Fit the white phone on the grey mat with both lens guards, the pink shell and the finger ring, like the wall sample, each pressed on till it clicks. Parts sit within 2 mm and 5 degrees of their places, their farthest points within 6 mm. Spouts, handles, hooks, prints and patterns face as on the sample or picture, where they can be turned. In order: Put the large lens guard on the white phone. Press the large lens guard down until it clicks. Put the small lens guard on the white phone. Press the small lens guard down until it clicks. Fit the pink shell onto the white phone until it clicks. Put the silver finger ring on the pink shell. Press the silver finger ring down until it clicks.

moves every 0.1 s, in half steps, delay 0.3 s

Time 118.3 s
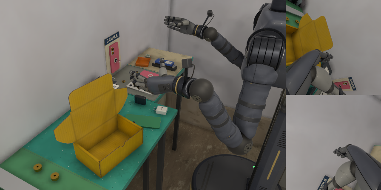C534 R538606581403483483483502598096t515488623i521606624m504606625r487607622l472604602e650665571 L503604448469492595591470527096t515512623i521394624m504394625r487393622l472396602e588667417

hold
B501500504
B504500516
B507500532
R496500498 L498502497 B511500547
B514501558
R496500498 B516501566
B516501570
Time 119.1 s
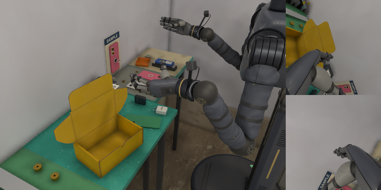C534 R528606573405482475474502597096t515488623i521606624m504606625r487607622l472604602e640665573 L504604438461492592589470535096t515512623i521394624m504394625r487393622l472396602e591667414

B516501571
L502498499 B516501568
B515501561
B512501551
B509501538
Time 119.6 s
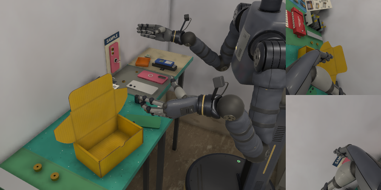C534 R500606544414482452451502587096t515488623i521606624m504606625r487607622l472604602e609665572 L512604407439492579577470556096t515512623i521394624m504394625r487393622l472396602e602667407

L502498503 B505500522
R504498502
R503500505 L500498504
hold
hold
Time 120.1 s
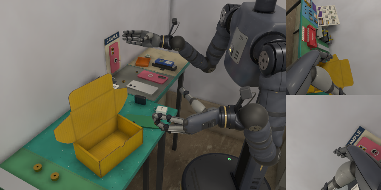C534 R489606528421483442440502580096t515488623i521606624m504606625r487607622l472604602e594665569 L518604394430492571570470565096t515512623i521394624m504394625r487393622l472396602e607667404

L499502498
hold
hold
hold
Rm500497500
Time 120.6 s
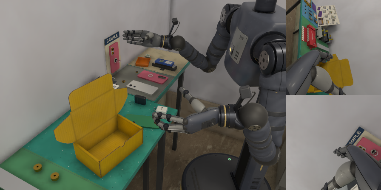C534 R490606529421483442441502580096t515488623i521606624m504606625r487607622l472604602e595665570 L518604394430492571570470565096t515512623i521394624m504394625r487393622l472396602e607667404

Ri498500500m500480498r500487501l500497502
Ri496500500m501453483r500460494l502476507
Ri495500500m502444459r502439468l506444494
Rm502461454r503450451l507439465
Ri498500500m501485468r502476457l504463454
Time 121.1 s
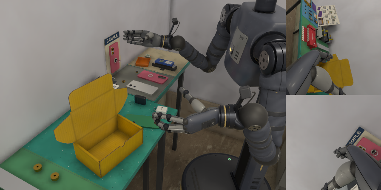C534 R490606529421483442441502580091t515488623i519606624m504582622r487589622l472597606e595665570 L518604395430492571570470565096t515512623i521394624m504394625r487393622l472396602e607667404

Rr501495478l501491465
Rm500500496l500500488
Rt500501500i500498500r500500494l501501495
R501506502506492494500t500510501i500490501
R501514506513480486500t500513501i500488501
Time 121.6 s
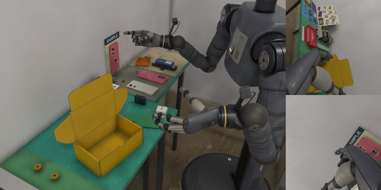C534 R490606529421483442441502580072t515488623i516605624m506544575r490540571l478538562e595665570 L518604395430492571570470565096t515512623i521394624m504394625r487393622l472396602e607667404

R498524513521470476500t500514499i499485494
R496530516529462471500t500512494i500486488
R495532515534456471500t500513486i501487484
R494534513537454472500t500511484i501489488
R489534513540456474500t501510488i501490494
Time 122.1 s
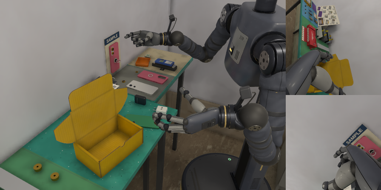C534 R490612530433504426426501567044t515505622i515585619m506544574r490540566l479539560e592650594 L518604395430492571570470565096t515512623i521394624m504394625r487393622l472396602e607667404

R487532517542458478500t501512495i501490499
R485532518543458482500t501510498i500495500
R485532518543458486500t500503499i500496500
R485530514542456489500i500498500
R484532509546454492500t500499500
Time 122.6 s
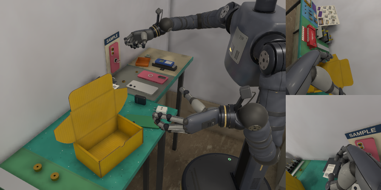C534 R488622533471545415406502533018t517523607i517569608m506544574r490540566l479539560e586613618 L518604394430492571570470565096t515512623i521394624m504394625r487393622l472396602e607667404

R484532505546452496500t501503500
R484534505547454501500t501502501
R484534505548454507500t500502499i500496498m500500499l500500499
R485534506547454509500t500502500i500499500m500499500l500500499
R487534505547454512500t500503499i500497499m500500499
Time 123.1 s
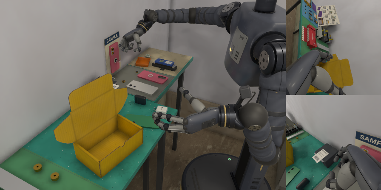C534 R485633537506578437400502493015t517525606i517567608m506544574r490540566l479539560e573610614 L518604395430492571570470565096t515512623i521394624m504394625r487393622l472396602e607667404

R487536505545456518500t500501501i500502501m500500501l500500501
R487536505543456521500
R488536507542456524500m500500501
R490536506539456528500t500499500
R492538507536454530500
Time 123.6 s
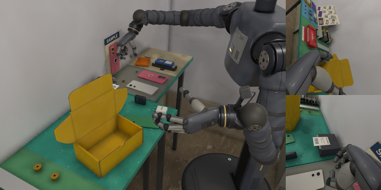C534 R482643540512597479412501452013t517527607i518567608m506543574r490540566l478539560e561611607 L518604395430492571570470565096t515512623i521394624m504394625r487393622l472396602e607667404

R494540506533456532500
R492538507529458534500
R494536506523464531500
R496528505517470525500
R495532507510480517500
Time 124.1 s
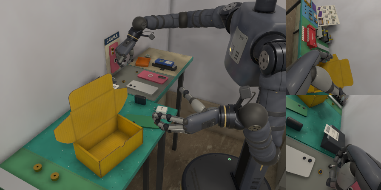C534 R478653543485598512438500421014t517527607i518567608m506543574r490540566l478539560e561613606 L518604394430492571570470565096t515512623i521394624m504394625r487393622l472396602e607667404

R489540509
R489536509
R495518503
hold
hold
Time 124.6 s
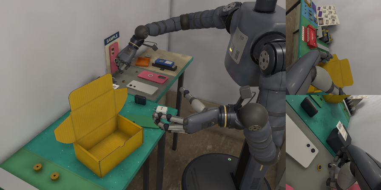C534 R475662545470594517451500413014t517527607i518567608m506543574r490540566l478539560e563616606 L518604395430492571570470565096t515512623i521394624m504394625r487393622l472396602e607667404

R500498500
R499508498
R500526496
R499540494
R495546496
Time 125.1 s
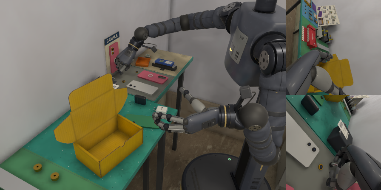C534 R475663545470594517451500413014t517527607i518567608m506543574r490540566l478539560e563617606 L518604395430492571570470565096t515512623i521394624m504394625r487393622l472396602e607667404

R495544499e496510493
R496538500
R497528502
R498522501
R498512501
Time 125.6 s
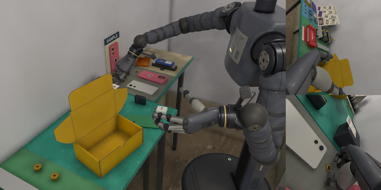C534 R474675545470594517451500413014t517527607i518567608m506543574r490540566l478539560e563620604 L518604395430492571570470565096t515512623i521394624m504394625r487393622l472396602e607667404

R498506501
hold
hold
R501500502t501504500i500497501
R501496502t501505500i500496501
Ri500495500
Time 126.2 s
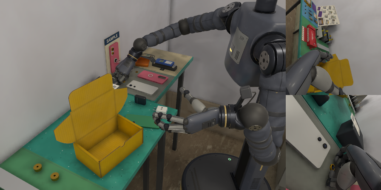C534 R473677545470594516451499413014t517527606i518567607m506543574r490540566l478539560e562621603 L518604394430492571570470565096t515512623i521394624m504394625r487393622l472396602e607667404

Rt500503500i501495500
Ri501495500
Rt500502500i501495500
Rt500499499i500499499l501500499
R500500500t500502498i500497498m500500497r500501498l501500498
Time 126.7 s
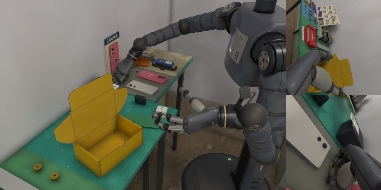C534 R474677545470594517451500413006t518532607i518561608m506543574r490540566l478539560e563621603 L518604395430492571570470565096t515512623i521394624m504394625r487393622l472396602e607667404

Rr500500497l501500497
R500498500t500504498i500496498m500500497r500500497
R502492499i501496499m500500497r500500497l500500497
R502486499t500502499i500497499m500500497r500500497
R502478496m500500497r500501498l500501498
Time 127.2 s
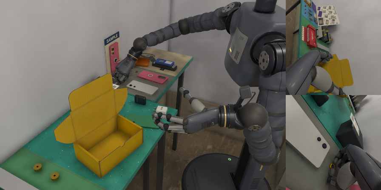C534 R474677545470594517451500413005t518532607i518560608m506543571r490540563l479539557e563621603 L518604395430492571570470565096t515512623i521394624m504394625r487393622l472396602e607667404

R507474492
R517472481500502500500
R524474470500504500500
R531482461500506500500
R535492456500506500500
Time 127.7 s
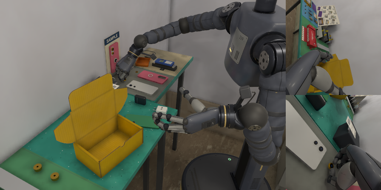C534 R475671543470594517450500413004t518532606i518560608m506543568r490541560l479540555e563619604 L518604395430492571570470565096t515512623i521394624m504394625r487393622l472396602e607667404

R532498460502504499500
R524500470
R513500483499502498500
hold
hold
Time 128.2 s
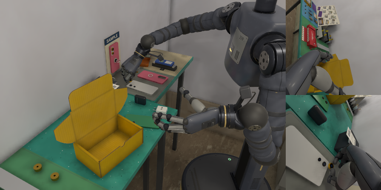C534 R483668533471594519447500415004t518532606i518560608m506543568r490541560l479540555e563621603 L518604394430492571570470565096t515512623i521394624m504394625r487393622l472396602e607667404

R500500500i501496498
R500502500
R497510502
R495518503
R495520503
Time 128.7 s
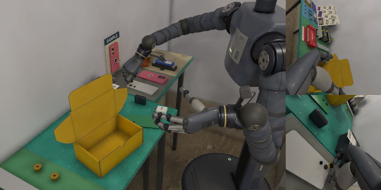C534 R484669532472594518446500416004t518532607i518560608m506543568r490541560l479540555e563621603 L518604395430492571570470565096t515512623i521394624m504394625r487393622l472396602e607667404

R497520502501500502500
R498516501
R500510500
R500508500
R500508500
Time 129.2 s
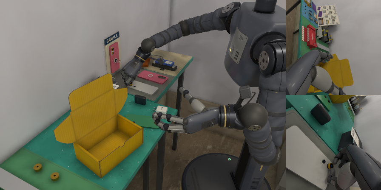C534 R483674533471594519446500416004t518532607i518560608m506543568r490541560l479540555e563623602 L518604395430492571570470565096t515512623i521394624m504394625r487393622l472396602e607667404

hold
hold
Rt500502499r500501500
Rt501503498r500501499
Ri500497499
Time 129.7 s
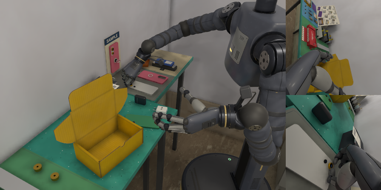C534 R483674533471594518446500416004t518532607i518559608m506543568r490541560l479540555e563624602 L518604394430492571570470565096t515512623i521394624m504394625r487393622l472396602e607667404

R500502500t500501500i500499500
R500500500t500499500i500501500r500499501
R500494500t500497501i500502500
R500488500t500496501i500503500
R500488500t500499500i500504500m500500503r500500502l500500502
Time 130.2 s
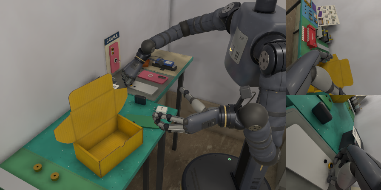C534 R483674533471594519446500416004t518532607i518559608m506543568r490541560l479540555e563624602 L518604395430492571570470565096t515512623i521394624m504394625r487393622l472396602e607667404

Rt500500499m500500504
Rm500500505r500501503
Rr500500502l500500502
R500500500499500498500t500505500i500496500m500500503r500499503l501499503
R502502499493500488500i500495500
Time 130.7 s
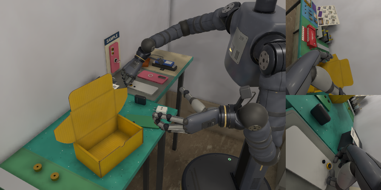C534 R483673533471594519446500416009t518530607i518564608m506543572r490541563l478540556e563623603 L518604395430492571570470565096t515512623i521394624m504394625r487393622l472396602e607667404

R502502499485500479500i500495500
R500502500483500475500i500495500
R497502499485500474500t500501500i501495500
R497504499485500474500t500502500i501495500
R497504502483500475500t500503500i501495500
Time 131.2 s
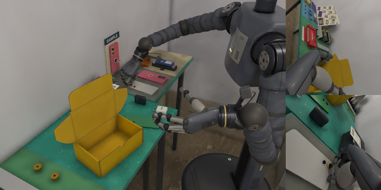C534 R484673532484598510446500416001t518535607i518559608m506543574r490540566l479539559e561622602 L518604395430492571570470565096t515512623i521394624m504394625r487393622l472396602e607667404

R499508503489500485500t500503500i500496500
R500516500t500503500
R500526500t500504500
R501540502502500499500
R502550503
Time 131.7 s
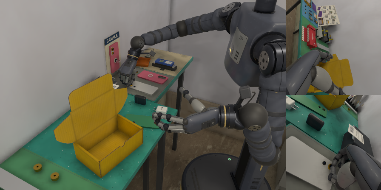C534 R483675532499600500447499415000t518538606i519552607m506543574r490540566l479539559e559623599 L518604395430492571570470565096t515512623i521394624m504394625r487393622l472396602e607667404

R502558503
R504558502
R504554502t500501502
R504542502t501500501i500501502e502504499
R505526504t501507497i501494498m500500497r500501498l500500498
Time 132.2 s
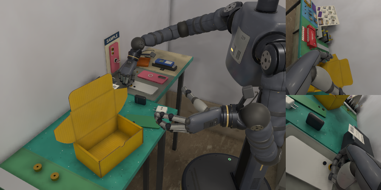C534 R483675532498600499446498416000t517539604i520551605m506543574r490540566l479539559e559624599 L519604394430491571570470565096t515512623i521394624m504394625r487393622l472396602e607667404

R505516504t502514493i502489494r500500497
R504508502t503516492i503487493m500500497l500500497
R505506504m500500497r500500497
Rt502516491i503486491m500500497r500500497l501501498
Ri503485490m500500497r500500497l501501498
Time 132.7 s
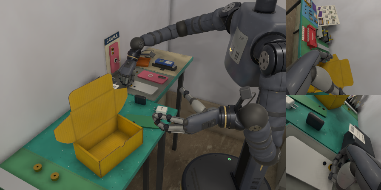C534 R483675531500600500447500415000t518540604i520551605m506543572r490540563l479539557e558623599 L518604394430492571570470565096t515512623i521394624m504394625r487393622l472396602e607667404

Rt503516490m500500497r500500497l501501498 L498500501
R502508503i503485490l500500498
R504498502t502510494i502491494m500500501r499500500l500499500
R503488505t501499500i500503499m500501503r499500503l500500503
R504480519500502500500t500490503i498512502m500500504r500500504l500500504
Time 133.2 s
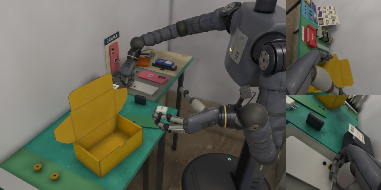C534 R483675532500600500447500415000t518541605i520551606m506543567r491540559l479540554e558622599 L518604394430492571570470565096t515512623i521394624m504394625r487393622l472396602e607667404

R508478533500504500500t500489503i498513502m500501504r500499503l500499503
R512484549500506500500m500500502r500500502l500500502
R514490564500510500500t500497500m500500502r500500502l500500502
R516494579500512500500t500499499m500500502l500500502
R519496584500514500500r500500502
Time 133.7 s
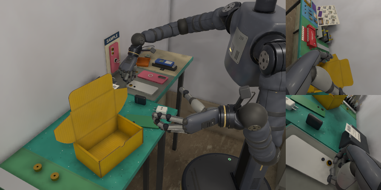C534 R485671538500600500444500417008t518531607i518563608m507544572r490539563l479539558e562620604 L517604395430492571570470565096t515512623i521394624m504394625r487393622l472396602e607667404

R520498586500514500500
R518500582500514500500r500501501
R515500573500512500500
R513502562500510500500
R510500550500506500500
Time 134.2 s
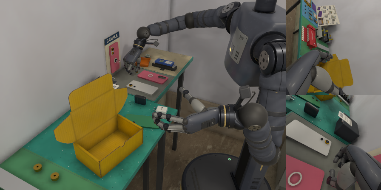C534 R490670560500600500434500425009t518530606i518564608m507544574r490540566l478539560e575614614 L518604395430492571570470565096t515512623i521394624m504394625r487393622l472396602e607667404

R509500539500504500500
R503500521
R501502506
hold
hold
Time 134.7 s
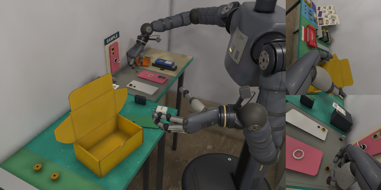C534 R492670572499600500430499429009t518530606i518564608m507544574r490540566l478539560e581610617 L518604395430492571570470565096t515512623i521394624m504394625r487393622l472396602e607667404

R501514497e495498499
R499526494
R497530495
R499526498502500499500
R500520500
R502514499500500500500
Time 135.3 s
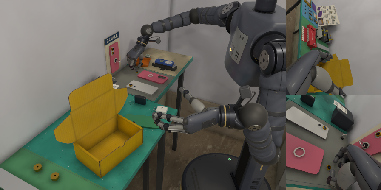C534 R492674572500600500430500428009t518530606i518564608m507544574r490540566l478539560e580611617 L518604395430492571570470565096t515512623i521394624m504394625r487393622l472396602e607667404

R500508500
hold
hold
hold
Rt500505500i501495500
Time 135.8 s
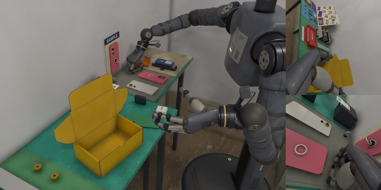C534 R492678572500600500430500428009t518530606i518564608m507544574r490540566l478539560e580613616 L518604395430492571570470565096t515512623i521394624m504394625r487393622l472396602e607667404

hold
hold
Ri500495500
Rt500498499i500499499
Rt500501498i500497498m500500497r500500497l501500498
R500498500
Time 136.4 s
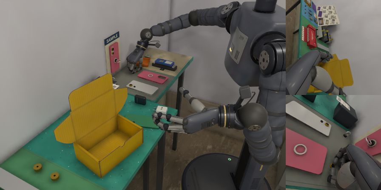C534 R492678572500600500430500428003t518534607i518560608m507544574r490540566l478539560e580613616 L518604395430492571570470565096t515512623i521394624m504394625r487393622l472396602e607667404

R500490500t500503499i500497499m500500497r500500497l501500497
R500482496m500500497r500500497
R499476487i501496499m500500497r500500497l500500498
R499474470500504500500t501503499m500500497r500500497l500500498
R497476451500512500500m500500497r500500497l500500498
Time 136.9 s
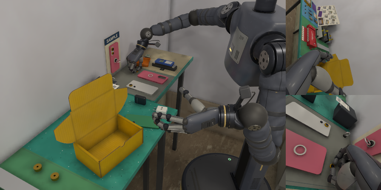C534 R492676571500600500430500428003t517534606i518558607m507544570r490540562l479539557e580612616 L517604395430492571570470565096t515512623i521394624m504394625r487393622l472396602e607667404

R496480433500520500500
R493486421500524500500t500504498i500496498m500500497r500501498l500501498
R492490412500526500500
R492494407500528500500
R494496411500528500500r499502499l500501499
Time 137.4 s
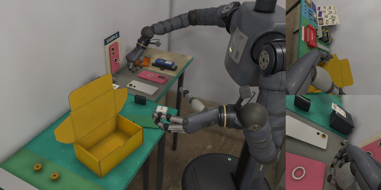C534 R491670557500600500422500438002t518534606i519558608m507544566r491540559l479540554e576613614 L518604395430492571570470565096t515512623i521394624m504394625r487393622l472396602e607667404

R495498420500526500500
R495500431498520501500
R495502445498514501500
R498502464500508500500
hold
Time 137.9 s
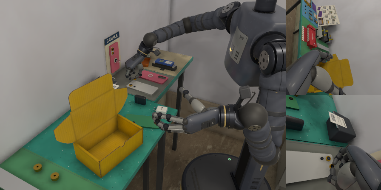C534 R489669535500600500409500458002t518534606i518558608m507544564r490543557l478541552e565622605 L517604395430492571570470565096t515512623i521394624m504394625r487393622l472396602e607667404

hold
R501500502
hold
R500504500
R501514497e498498501
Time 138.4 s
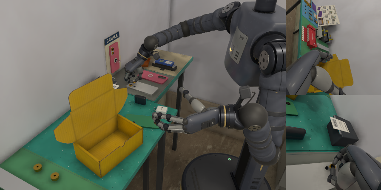C534 R489669530500600500408500461002t518534606i518558608m507544564r490543557l478541552e563624602 L518604395430492571570470565096t515512623i521394624m504394625r487393622l472396602e607667404

R502520496
R502520499
R502518499
R500512500
R500508500
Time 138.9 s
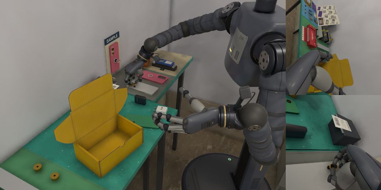C534 R489673530500600500408500461002t518534606i518558608m507544564r490543557l478541552e563625602 L517604395430492571570470565096t515512623i521394624m504394625r487393622l472396602e607667404

R500508500
R502508499
hold
hold
R502502499t500503499i500497499 L500500500
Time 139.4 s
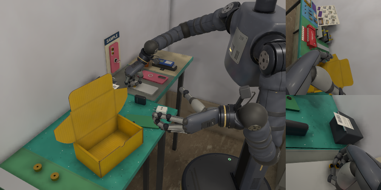C534 R489675530500600500408500461002t517534606i518558607m507544564r490543557l478541552e563626601 L518604395430492571570470565096t515512623i521394624m504394625r487393622l472396602e607667404

R502500499t500501500i500499500
R500494500t500499500i500501500
R500488500t501497500i500502500
R500488500t500497500i499503500
Ri499504500m500500502r500499502l500499501
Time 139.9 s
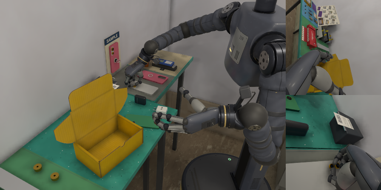C534 R489675530500600500408500461002t517534606i518558607m507544564r490543557l478541552e563625601 L518604395430492571570470565096t515512623i521394624m504394625r487393622l472396602e607667404

Rm500499506r500500503l500500503
Ri500502500m500500506r500500504l500500503
Rt500504500i500496501m499500508r500498507l501498506
R502500499t500505500l501498505
R502500496i501495500
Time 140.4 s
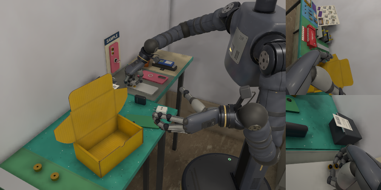C534 R489673530500600500408500461007t517531606i518562607m507543569r490542560l478541555e563625601 L518604395430492571570470565096t515512623i521394624m504394625r487393622l472396602e607667404

R501502497i501494500m500500501
hold
R500502500t500501500i500495500
R500504500t500502500i500496499
R500510500t500503500
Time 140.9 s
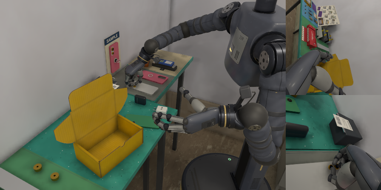C534 R489674529500600500408500461000t517536606i519555608m506543574r490540566l479539559e563625601 L518604395430492571570470565096t515512623i521394624m504394625r487393622l472396602e607667404

R502516499t500503500
R502526499t500504500
R503538501
R502548503t501503501
R502556503t501502502
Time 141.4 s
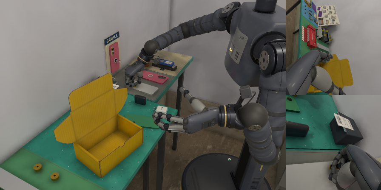C534 R489675529499600499408499461000t517540605i519551606m506543574r490540566l479539559e563626601 L518604395430492571570470565096t515512623i521394624m504394625r487393622l472396602e607667404

R502556503t501501502
R502554503
R502540503t501500503
R504524502t501496504i499504504
R504514502t502503500i500498500m500500499r500500499l500500499
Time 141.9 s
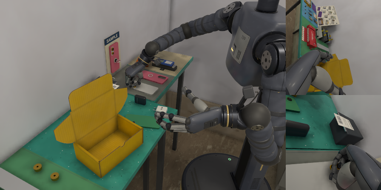C534 R489676529497600499408497461000t516539603i520551604m506543574r490540566l479539559e564627601 L519604394430491571570470565096t515512623i521394624m504394625r487393622l472396602e607667404

R504508502t503510496i502491496m500500497r500500497l501500497
R504506502t504516491i503487492
Ri503486492m500500497r500500497l501501497
Rt503516491m500500497r500500497l501501497
Ri503485491m500500497
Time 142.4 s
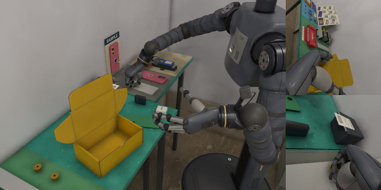C534 R489675529500600500408500461000t517540604i520551605m506543572r490540563l479539557e563626601 L518604394430492571570470565096t515512623i521394624m504394625r487393622l472396602e607667404

R501506502r500500498l500500498
R501498502t502509495i501493495m500499500r500501500l500500501
R504490502t501495500i499507500m500500502r500500503l501499502
R507480508500506500500t500485502i498518502m500500506r500500504l500499505
R512474516500516500500t499483502i496518502r500499503
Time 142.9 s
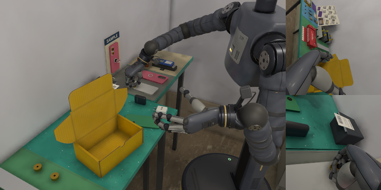C534 R489675529500600500408500461000t517541605i520551606m506543568r490540560l479540554e563626601 L518604395430492571570470565096t515512623i521394624m504394625r487393622l472396602e607667404

R522478526500528500500t499488502r500500502
R529484534500540500500i498505500r500500502
R536488542502550499500t500498500
R540492544500556500500
R542496547500558500500e521498513
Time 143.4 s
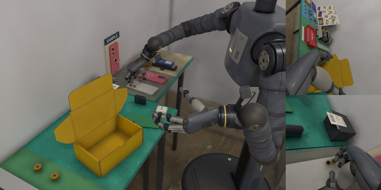C534 R494670534500600500402500480017t517525607i517569607m506543574r490540565l479539559e567625604 L518604395430492571570470565096t515512623i521394624m504394625r487393622l472396602e607667404

R542496547502558499500
R543498549502558499500
R542500547502556499500
R537500543502552499500
R533500536502544499500
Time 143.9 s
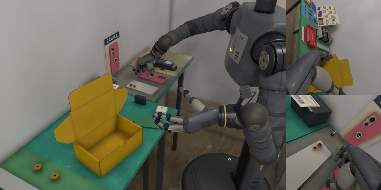C534 R505668547500600500405500533018t517524606i517570607m506543574r490540566l479539559e573625607 L518604395430492571570470565096t515512623i521394624m504394625r487393622l472396602e607667404

R526502529502530499500
R520502523501518497500
R513500514
R506502506500502500500
hold
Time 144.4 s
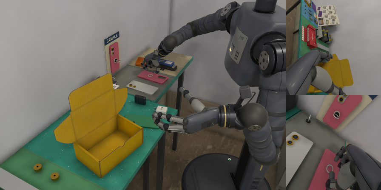C534 R513668556500600500422500563018t517524606i517570607m506543574r490540566l479539559e576626608 L518604395430492571570470565096t515512623i521394624m504394625r487393622l472396602e607667404

hold
R495512499
R493524500
R496528500
R498524501
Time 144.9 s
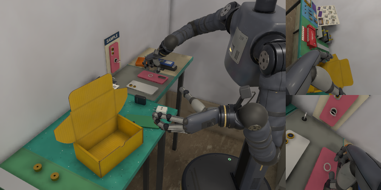C534 R513669557500600500423500564018t517524606i517570607m506543574r490540566l479539559e577626609 L518604395430492571570470565096t515512623i521394624m504394625r487393622l472396602e607667404

R498520501
R500514500
R500506500
hold
hold
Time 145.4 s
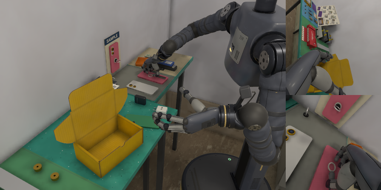C534 R512675557500600500423500564018t517524606i517570607m506543574r490540566l479539559e578628608 L518604395430492571570470565096t515512623i521394624m504394625r487393622l472396602e607667404

Rt500504500i500496500
Rt501505500i501495500
hold
Ri500495500
Ri500495500
Rt500502500i500498500
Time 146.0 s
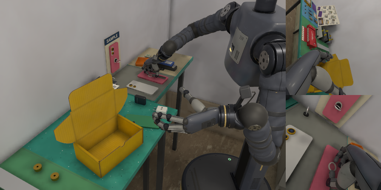C534 R512676557500600500423500564012t517528606i518566607m506543574r490540566l479539559e578628608 L518604395430492571570470565096t515512623i521394624m504394625r487393622l472396602e607667404

Rt499500499i500499499m500500499
Rt500502498i501497498m500500497r500501498l500501498
Rr500500497l501500497
R500494500t501504499i501496499m500500497r500500497l501501497
R499486498m500500497r500500497l501501498
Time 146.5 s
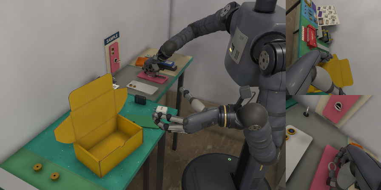C534 R512675557500600500423500564011t517528606i518564608m506543573r490540565l478539559e578628608 L518604395430492571570470565096t515512623i521394624m504394625r487393622l472396602e607667404

R498478492500498500500m500500497r500500497l500500498e487492498
R496476486500496500500t500503498i500495498m500500497r500500497l500500498
R495482484500484500500
R496490486500468500500m500500497r500501498l500501498
R496494486500454500500
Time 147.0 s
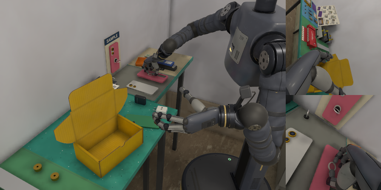C534 R512672556500600500422500562010t518528607i518564608m506543568r490540560l479540555e576627608 L518604395430492571570470565096t515512623i521394624m504394625r487393622l472396602e607667404

R497494483500444500500
R496494481499440498500m500501499r499501499l500501499
R495494480497438499500
R493496481498438501500
R493496481498438501500
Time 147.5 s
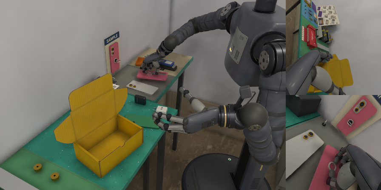C534 R511670551501600501403501524010t518529607i517564608m506544565r490541558l478541553e580621613 L518604395430492571570470565096t515512623i521394624m504394625r487393622l472396602e607667404

R493496481498438501500
R495496480500438500500
R495498480500438500500
R493498481498438501500
R493498481498438501500e482486497
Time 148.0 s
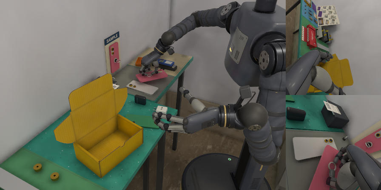C534 R509669546501600501406501466011t518529607i517564608m506544565r490541558l478541552e583614617 L518604395430492571570470565096t515512623i521394624m504394625r487393622l472396602e607667404

R495500480500438500500
R494498478500438500500
R494500478500436500500
R495498480500436500500
R495500480499438498500
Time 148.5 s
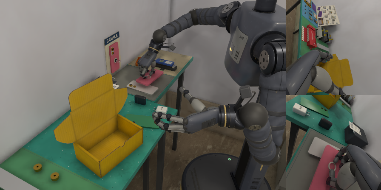C534 R508668540500600500439500421011t518529607i517564608m506544565r490541558l478541552e577612615 L518604395430492571570470565096t515512623i521394624m504394625r487393622l472396602e607667404

R495498480500438500500
R494500478500436500500
R494500478500436500500
R495500480500438500500
R495500480500438500500
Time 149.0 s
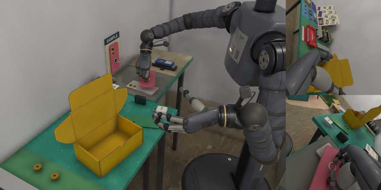C534 R506668535500600500494500400011t518529607i517564608m506544565r490541558l478541552e566617607 L518604395430492571570470565096t515512623i521394624m504394625r487393622l472396602e607667404

R495500480500438500500
R493500481500438500500
R493500481500440500500e446496448
R493500481500446500500e454492453
R494500482500454500500
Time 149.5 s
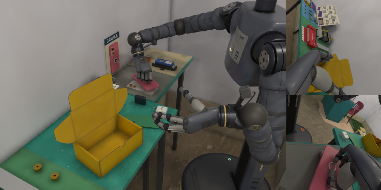C534 R505668529500600500550500413011t518529607i517564608m506544565r490541558l478541552e552620594 L518604395430492571570470565096t515512623i521394624m504394625r487393622l472396602e607667404

R496500481500468500500
R496500481500480500500
hold
hold
R502500499
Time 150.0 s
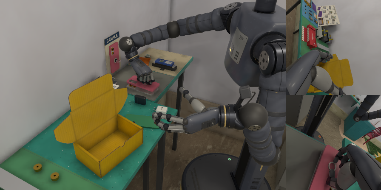C534 R503668524501600500578499437011t518529607i517564608m506544565r490541558l478541552e543619584 L518604395430492571570470565096t515512623i521394624m504394625r487393622l472396602e607667404

hold
R500502500
R498508504
R498514508
R498516508499500498500
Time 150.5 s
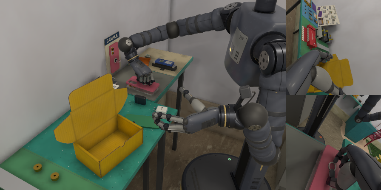C534 R503668524501600500578499438011t518529607i517564608m506544565r490541558l478541552e542619583 L518604395430492571570470565096t515512623i521394624m504394625r487393622l472396602e607667404

R500516507
R499514503
R500514500
R500512500
R500510500
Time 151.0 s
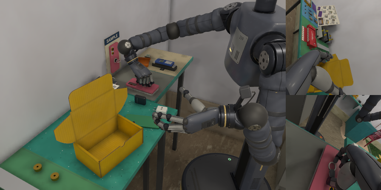C534 R503673525501600499578498438011t518529607i517564608m506544565r490541558l478541552e543620583 L518604395430492571570470565096t515512623i521394624m504394625r487393622l472396602e607667404

R500510500
R500508500
R500506500
hold
hold
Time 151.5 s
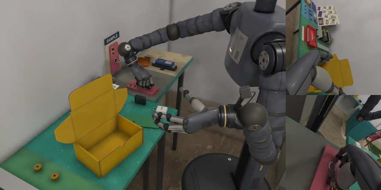C534 R502675525501600499578498438011t518529606i517564608m506544565r490541558l478541552e543621582 L518604395430492571570470565096t515512623i521394624m504394625r487393622l472396602e607667404

R501516502
R501528502
R501538502t499502500i501494498r500501499
R501546502t500503500i501494500
R503546501
R503544501
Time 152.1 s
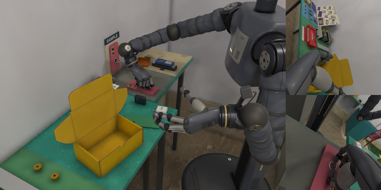C534 R502676525500600499578499438011t518529605i518565606m506544565r490542558l478541552e543622582 L518604394430492571570470565096t515512623i521394624m504394625r487393622l472396602e607667404

R501530502
R503514501
R503506501
R501502502
R501502502
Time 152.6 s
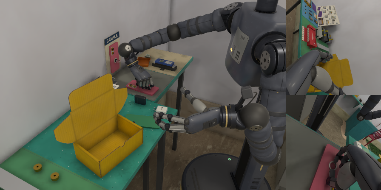C534 R502676525500600499578499438011t518528605i518565606m506544565r490542557l478541552e543622582 L518604394430492571570470565096t515512623i521394624m504394625r487393622l472396602e607667404

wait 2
R501496502t499503499i500496499
R499488503t500501500i500499500
R495480503502508499500t500499500i500501500
R490476503502518499500t500498500i500502500e499484510
R489482504503532498500t500498500i500503500m500499504r500499504l500499502
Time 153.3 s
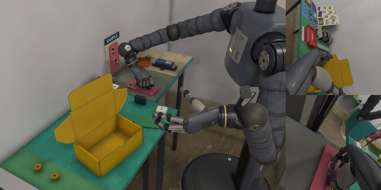C534 R503675525501600499578498438011t518528607i518564608m506544565r490542557l478541552e543622583 L518604395430492571570470565096t515512623i521394624m504394625r487393622l472396602e607667404

R485488506504546495500m500500506l501497503
R483492507503556494500m500499507l501498504
R482492508503560494500m500500505r500498504l500500502
R482494508503562494500m500500503l500500502
R479494508503564494500m500500502r500499503l500500502
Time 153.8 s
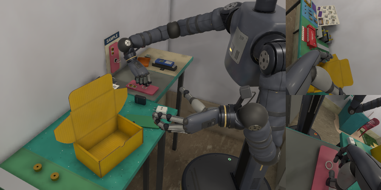C534 R500670526504600501558499418013t518527607i518566608m506544569r490541561l479539554e545620587 L518604395430492571570470565096t515512623i521394624m504394625r487393622l472396602e607667404

R479496508502564492500t499500500r500500502e523494531
R480496509500562493500l500500502
R481496511499562491500r500501501
R481496511499564491500r500501501l501500502
R480498509498564492500
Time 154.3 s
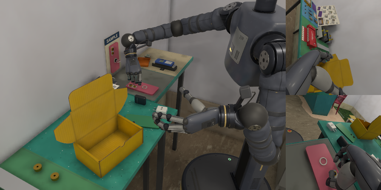C534 R494669528512599499503499400013t517527607i518566608m506543574r490539565l478539558e552619595 L518604395430492571570470565096t515512623i521394624m504394625r487393622l472396602e607667404

R480498509496564493500
R481498511496562493500
R481498511496562493500
R481498511494564494500e522488522
R483500510494564497500
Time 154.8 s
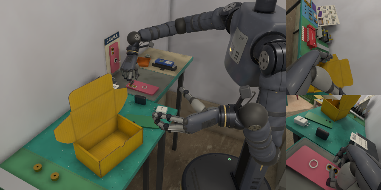C534 R489668531516598489446499416013t517527607i518566608m506543574r490540566l479539560e559619602 L518604395430492571570470565096t515512623i521394624m504394625r487393622l472396602e607667404

R483500510494564497500
R483500510493564495500
R483498510491564496500
R483498510492564498500
R483500510493564500500
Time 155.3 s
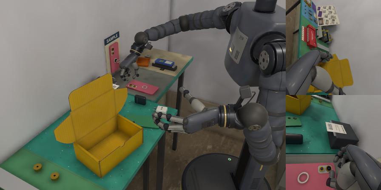C534 R484667533510596475408499460013t517527607i518566608m506543574r490540566l479539560e564617606 L518604395430492571570470565096t515512623i521394624m504394625r487393622l472396602e607667404

R482500508491564501500
R483500507491564501500
R484500509492564502500
R483500507493564504500
R483500507493564504500e479530464
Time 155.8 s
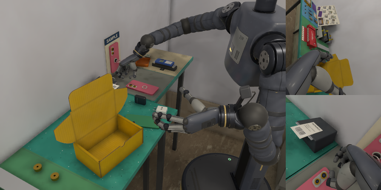C534 R479667536494594466402500518013t517527607i518566608m506543574r490540566l479539560e565623603 L518604395430492571570470565096t515512623i521394624m504394625r487393622l472396602e607667404

R485502506493564504500e473528458
R482500506494564506500
R484502505495564507500
R484502505495564507500
R483502503497562506500
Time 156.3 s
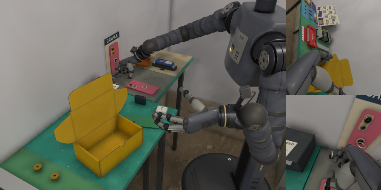C534 R473667538470591470429500570013t517527607i518566608m506543574r490540566l479539560e559632593 L518604395430492571570470565096t515512623i521394624m504394625r487393622l472396602e607667404

R483500503497562506500e462516432
R483500503500556507500e465508437
R486500504501546506500e472504444
R484502505500530504500
R482500506499518503500
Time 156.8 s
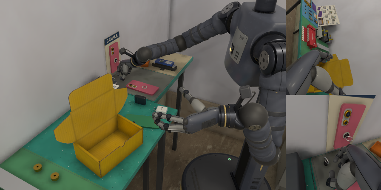C534 R468667540452587490479500598013t517527607i518566608m506543574r490540566l479539560e551638576 L518604395430492571570470565096t515512623i521394624m504394625r487393622l472396602e607667404

R487500505
hold
hold
hold
R496514505500498500500
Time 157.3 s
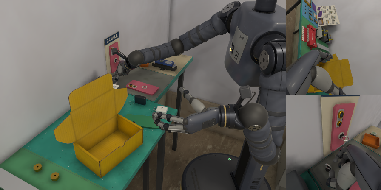C534 R464667542449586500500500600013t517527607i518566608m506543574r490540566l479539560e547638570 L518604395430492571570470565096t515512623i521394624m504394625r487393622l472396602e607667404

R489528509500496500500
R489536509
R490534503
R493530500
R495522499
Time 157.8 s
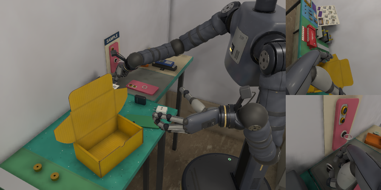C534 R463672543449586499498500600013t517527607i518566608m506543574r490540566l479539560e548639570 L518604395430492571570470565096t515512623i521394624m504394625r487393622l472396602e607667404

R497512499
hold
hold
hold
Rt500505500i500495500
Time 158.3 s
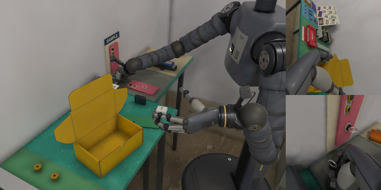C534 R461677543449586499498500600013t517527607i518566608m506543574r490540566l479539560e549640568 L518604395430492571570470565096t515512623i521394624m504394625r487393622l472396602e607667404

hold
Ri500495500
Rt501503500i501494500
hold
Rt500499499i500498499
Rt500502497i501497497m500500498r500500498l500500499
Rt500505496i501495496m500500497r500500497l500500497
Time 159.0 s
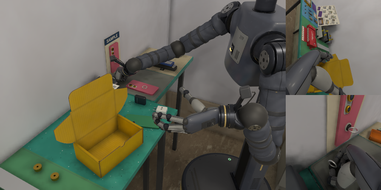C534 R461677543449586499498500600006t517531607i518560609m506543574r490540566l479539560e549640568 L518604395430492571570470565096t515512623i521394624m504394625r487393622l472396602e607667404

R500496500m500500497
R503490501t500506497i501493497m500500497r500500497l501500497
R509482499i501492497m500500497r500500497
R514476496m500500497l501501498
R522474494500492500500m500500497r500500497l500500498e504494523
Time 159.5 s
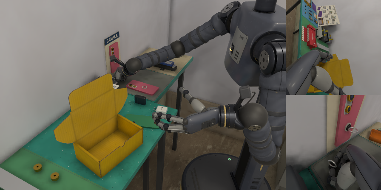C534 R461677543449586499498500600005t518532606i518560608m506543571r490540563l479539557e549640568 L518604395430492571570470565096t515512623i521394624m504394625r487393622l472396602e607667404

R530480492500480500500
R538486489500466500500m500500497r500501497l500500498
R549488488500452500500
R556490486500442500500
R563492484499438498500m500501498r500501498l500501498e555478586
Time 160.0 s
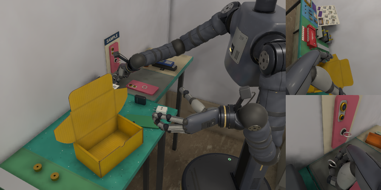C534 R467671541449586494488500599005t518532607i518560609m507543567r490540559l479539554e552640576 L518604394430492571570470565096t515512623i521394624m504394625r487393622l472396602e607667404

R562494483499438498500e555468586
R560496484500438500500e555462579
R559498482500436500500i502492496m500501499r499501499l500501499e557458573
R559498482499436498500e554452565
R557500483497440499500e547450556
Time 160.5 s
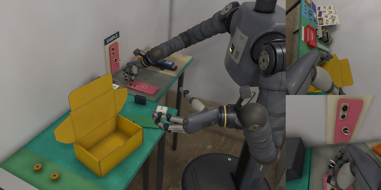C534 R483669536460586469438500579006t518532607i518560609m507544563r490542556l478541551e567634598 L518604395430492571570470565096t515512623i521394624m504394625r487393622l472396602e607667404

R549500485497448499500
R540500486500460500500
R532500488500474500500
R525502492499486498500
hold
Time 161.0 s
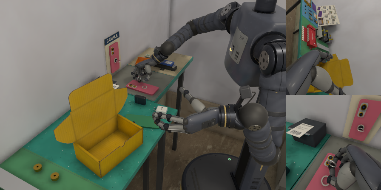C534 R499668530481586452407500536006t518532607i519560609m506545563r490542556l478542551e578623611 L518604395430492571570470565096t515512623i521394624m504394625r487393622l472396602e607667404

hold
hold
hold
hold
R500508493
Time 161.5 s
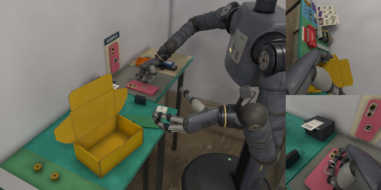C534 R503669529486586451404500527006t518532607i519560609m506545563r490542556l478542551e580621613 L518604395430492571570470565096t515512623i521394624m504394625r487393622l472396602e607667404

R500516488
R501522490500498500500
R500520493
R501514497
R500508500
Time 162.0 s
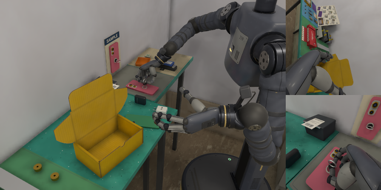C534 R503672527487586450404501527006t518532607i519560609m506545563r490542556l478542551e579623611 L518604395430492571570470565096t515512623i521394624m504394625r487393622l472396602e607667404

R500506500
R500504500
R500502500
Rt500501500i500494496l500500501
hold
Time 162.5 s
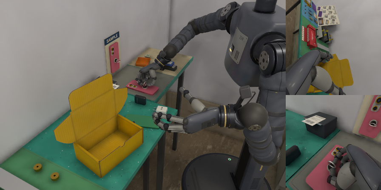C534 R503674527487586450404500527004t517533605i519559609m506545563r490542556l478542551e579625611 L518604395430492571570470565096t515512623i521394624m504394625r487393622l472396602e607667404

Rt500501501i501493495m500500501r500500501
Rt500502500i500496498
Rt500501500i499503502
Rt500498500i499507503
Rt500496500i499508503
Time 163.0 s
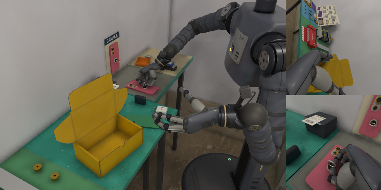C534 R503674527487586450404501527000t517535605i519553605m507545563r490542557l478542551e579625611 L518604395430492571570470565096t515512623i521394624m504394625r487393622l472396602e607667404

Rt500495502i499508502
Rt500495500i499507501
Rt500498500m500499504r500498502l501498502
Rt500499500m500499506r500497504l500499503
R500496500m500500506r500499506l501498505
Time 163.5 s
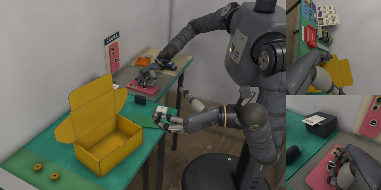C534 R503674527487586450404501527009t517530606i518563608m506545564r490542557l478542552e579625611 L518604395430492571570470565096t515512623i521394624m504394625r487393622l472396602e607667404

R497488499506496499500m500500506r500500505l501500503
R496476498515492498500t500499501m500499505
R497466495532480495500r500500502l500500502
R498462492549468492500r500500502
R497468490563460493500r500500502e424478468
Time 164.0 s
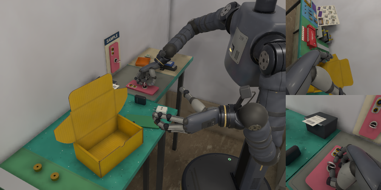C534 R503672527489588454403500524011t517529606i518565607m507544573r490540563l479540556e577624610 L518604395430492571570470565096t515512623i521394624m504394625r487393622l472396602e607667404

R498478492565460497500l501500501e424480461
R498488497543474498500r500500501l501500501
hold
hold
hold
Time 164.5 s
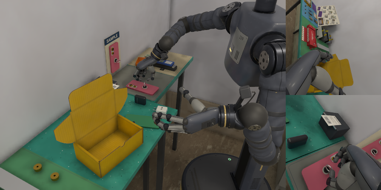C534 R502665527500600499400500494011t517528607i518565607m507543574r490540566l479540559e561619603 L517604394430492571570470565096t515512623i521394624m504394625r487393622l472396602e607667404

R501500502487500498500t500499500i500501500
R500500504474500499500
R501500509464500498500
R502500511460500498500
R500498512461500497500
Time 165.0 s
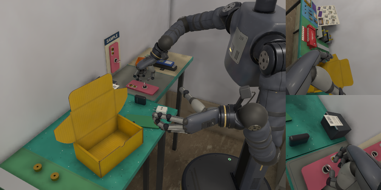C534 R503665527501600491400500493012t517527607i518566607m507543574r490540566l479540559e564618606 L517604394430492571570470565096t515512623i521394624m504394625r487393622l472396602e607667404

R498502508468500498500
R500514500483500498500
R501530495
R500536493498500501500
R501534495
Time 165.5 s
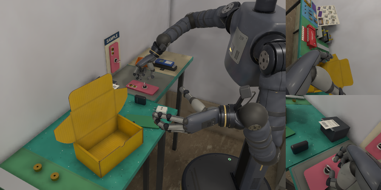C534 R503666528503593463400500493013t517527607i518566607m507543574r490540566l479540559e574616613 L518604395430492571570470565096t515512623i521394624m504394625r487393622l472396602e607667404

R500526496
R500518496
R501510497
hold
hold
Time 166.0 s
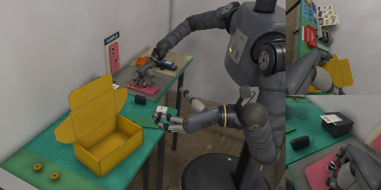C534 R503674526503593462400500493013t517527607i518566607m507543574r490540566l479540559e574620611 L518604395430492571570470565096t515512623i521394624m504394625r487393622l472396602e607667404

hold
Rt500505500i500495500
hold
Ri500495500
Rt500502500i500495500
Rt500502500i500495500
Rt500498499i500499499
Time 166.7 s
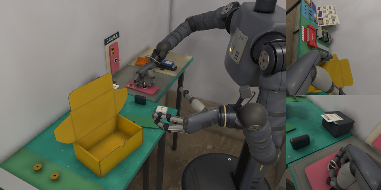C534 R503674526503593462400500493007t517531607i518562608m507543574r490540566l479540559e575620611 L518604395430492571570470565096t515512623i521394624m504394625r487393622l472396602e607667404

Rt501501498i501497498m500500499r500500498l500500499
Rt501504497i501496497m500500497r500500497l500500497
R502498499500506500500i501495497
R502496499500516500500t500506498i501493497m500500497r500500497l501501498
R502498499500524500500m500500497r500500497l501501498
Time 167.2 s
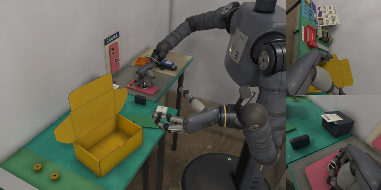C534 R503674526503593462400500493006t518531606i518560608m507543573r490540564l479540558e575620611 L518604395430492571570470565096t515512623i521394624m504394625r487393622l472396602e607667404

R502500499500526500500m500500497l501501498
R502500499500520500500m500500497r500500497l500500498
hold
R500502500t500506497m500500497r500501497l500500498
hold
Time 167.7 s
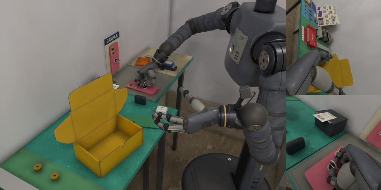C534 R503674526496593462401500511006t518531607i518560608m507543568r490540560l479541554e575624609 L518604395430492571570470565096t515512623i521394624m504394625r487393622l472396602e607667404

Rm500500497r500501498l500501498
hold
hold
Rt500503498i501496498
Rt499500500i500499500m500500501l500499501
Rt500498500i500502500
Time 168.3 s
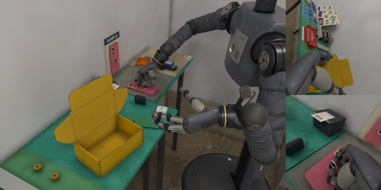C534 R503674526496593462401500512005t518531607i518560608m507543564r490541557l478541551e575624609 L518604395430492571570470565096t515512623i521394624m504394625r487393622l472396602e607667404

Rt500496501i500503500
Rt500496500i499506500m500500501r500500501
Rt500498500i499504500m500500505r500500503l500500503
Rt500500499m500500506r500499503
Rm500500506r500499507l501499502
R500492500503500501500m500500505l500500502
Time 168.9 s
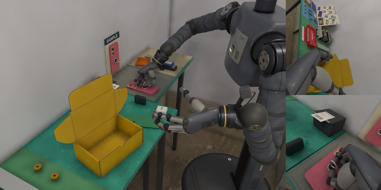C534 R503674526496593463401500512011t517528607i518565608m507543565r490541558l478540552e575624609 L518604395430492571570470565096t515512623i521394624m504394625r487393622l472396602e607667404

R498480501506498499500l500500502e487486501
R497470499517492497500r500500502l500500502
R498464497530484499500
R499466494541480499500l501500502
R499474494548478500500
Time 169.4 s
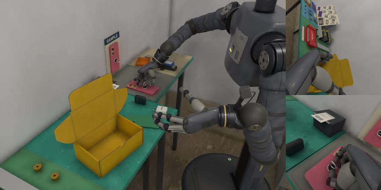C534 R503672527496594466401500511012t517528606i517566608m507543573r490540565l478540557e572622609 L518604395430492571570470565096t515512623i521394624m504394625r487393622l472396602e607667404

R499484494538480498500
R499494498519490501500l500499501
R501500502504498500500
hold
R500500500500500500500
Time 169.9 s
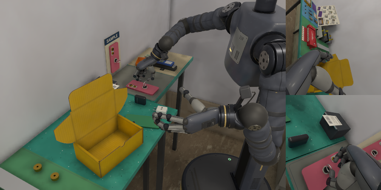C534 R502665527500600499400500493012t517528606i517566608m507543574r490540566l479540559e561621603 L517604394430492571570470565096t515512623i521394624m504394625r487393622l472396602e607667404

Rt500505500i501494500
hold
Ri501494500
Rt500502500i501494499
Ri501494500
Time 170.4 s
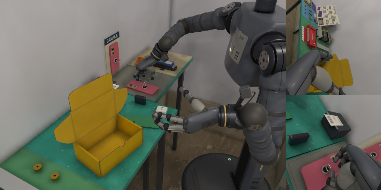C534 R503665527500600500400500493008t517530606i518563608m507543574r490540566l478539559e561621603 L518604395430492571570470565096t515512623i521394624m504394625r487393622l472396602e607667404

Rt500502500i500495500
Rt500503500i500495500
Rt500504500
Rt500504500
Rt500504500
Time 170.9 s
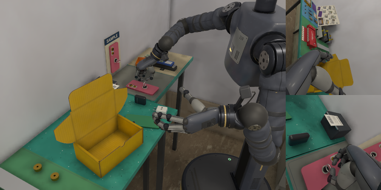C534 R503665527500600500400500493000t517534607i519554608m507543574r490540566l478539559e561621603 L518604395430492571570470565096t515512623i521394624m504394625r487393622l472396602e607667404

Rt500504500
R500502500t500505500
Rt500502498i500497498
Rt501503497i501495497m500500497r500500497l501500497
Rt501501498i501496498
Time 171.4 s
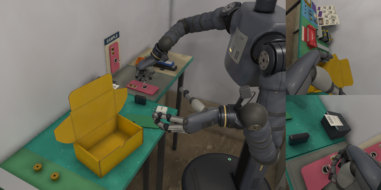C534 R503665527500600500400500493000t517540607i519552608m507543574r490540566l478539559e561621603 L518604395430492571570470565096t515512623i521394624m504394625r487393622l472396602e607667404

R500502500m500500497r500500497
R500506500t500502499m500500497r500501498l500501498
R500512500
R500520500m500501498r500501498
R500530500i500498499
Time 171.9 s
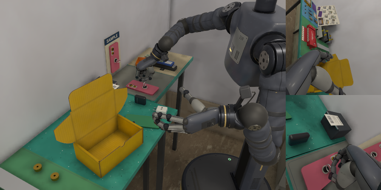C534 R503666527500600500400500493000t518540606i520551608m507543570r490540563l479539556e561621603 L518604395430492571570470565096t515512623i521394624m504394625r487393622l472396602e607667404

R503542501t501510496i501492496
R503550501t503516492i503486491r499501499l500500499
R504552502t503518491i503483490m500500498r499501498l500501498
Rt503516494i502486494m500500497r500501497
R501540502t502512497i501489497r500501498l500501498
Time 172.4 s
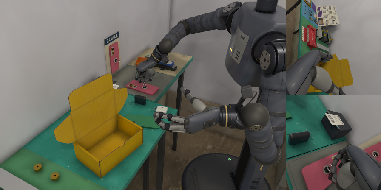C534 R502668527498600499400498493000t517539603i520551605m507544568r490541561l479540555e562622602 L519604394430491571570470565096t515512623i521394624m504394625r487393622l472396602e607667404

R501526502t502510499i501491499m500500499e496498498
R501514502t501507501i500494501m500500501r500500501l501499501
R501506502t501504502i500497502m500500503r500499502l501499502
R501504502t501505501r500499503l501499503
R501506502t502506499i501496499m499500503
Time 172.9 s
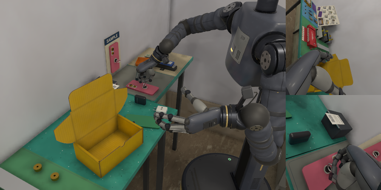C534 R502668527498600499400498493000t517539603i520550604m507544565r490542558l478541552e562621603 L518604395430492571570470565096t515512623i521394624m504394625r487393622l472396602e607667405

hold
Rt502507497i501495497
Ri500494497
Rt502508497i500494497m500500499
R498500501500500500500t502508497r500500499l500500499
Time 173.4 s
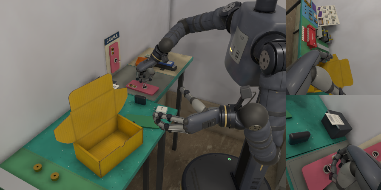C534 R503667527500600500400499493000t517540605i521550607m506544569r490541561l479540556e562621603 L518604395430492571570470565096t515512623i521394624m504394625r487393622l472396602e607667404

Rt502509496i501493496
R498502501
Rt503509495m500500499
Rt503509494i502492494r500500499
hold
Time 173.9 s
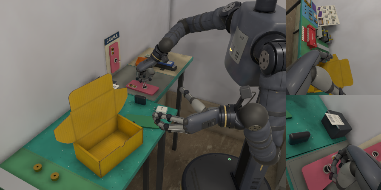C534 R502667527500600500400499493000t516540606i520550607m506544568r490541560l479540555e562621603 L518604395430492571570470565096t515512623i521394624m504394625r487393622l472396602e607667404

R500494500t502504498i501498498r499500500
R500484500t500488507i498515507m500499503r500500502l500500502
R501470502t497474510i497530509m500500505l500500503
R502458503t497471509i496529508m500500506r500500502l500500503
R504446507500498500500t497481503i497522503r500500502
R507438512500496500500t499490500r500500502l500500502
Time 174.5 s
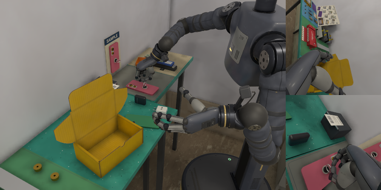C534 R503664527500600500400500493009t516530612i518564613m506543570r490541562l478540556e561620603 L518604395430492571570470565096t515512623i521394624m504394625r487393622l472396602e607667404

R513434518500494500500t500496500i499504500m500500501r500500502
R517432525501494497500r500500502
R518436527501494497500t501499500l501499501
R517444525500494500500t501500500r500499501
R513456522500496500500t501501500i500499500r500499501
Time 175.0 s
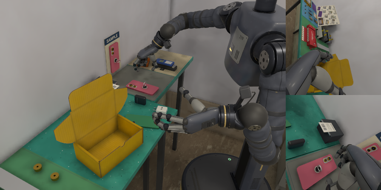C534 R505648531500600500401500490041t514509615i515585616m506544574r490541565l478540559e562612607 L518604395430492571570470565096t515512623i521394624m504394625r487393622l472396602e607667404

R511466519
R507480512
R503492505
R500498500500498500500
hold
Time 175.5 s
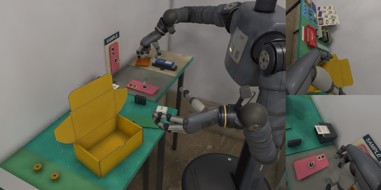C534 R509637536500600500401500487040t515510615i515584616m506544574r490540566l479539560e567606612 L518604395430492571570470565096t515512623i521394624m504394625r487393622l472396602e607667404

hold
hold
hold
hold
hold
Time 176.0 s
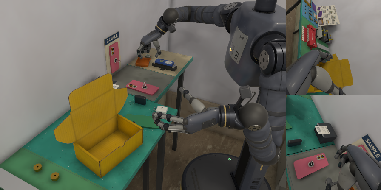C534 R509636536500600500401500486039t515510615i515584616m506544574r490540566l479539560e567606612 L518604395430492571570470565096t515512623i521394624m504394625r487393622l472396602e607667404

hold
hold
hold
hold
hold
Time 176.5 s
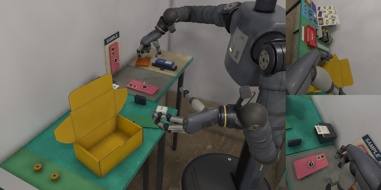C534 R509636536500600500401500486039t515510615i515584616m506544574r490540566l479539560e567606612 L518604395430492571570470565096t515512623i521394624m504394625r487393622l472396602e607667404

done
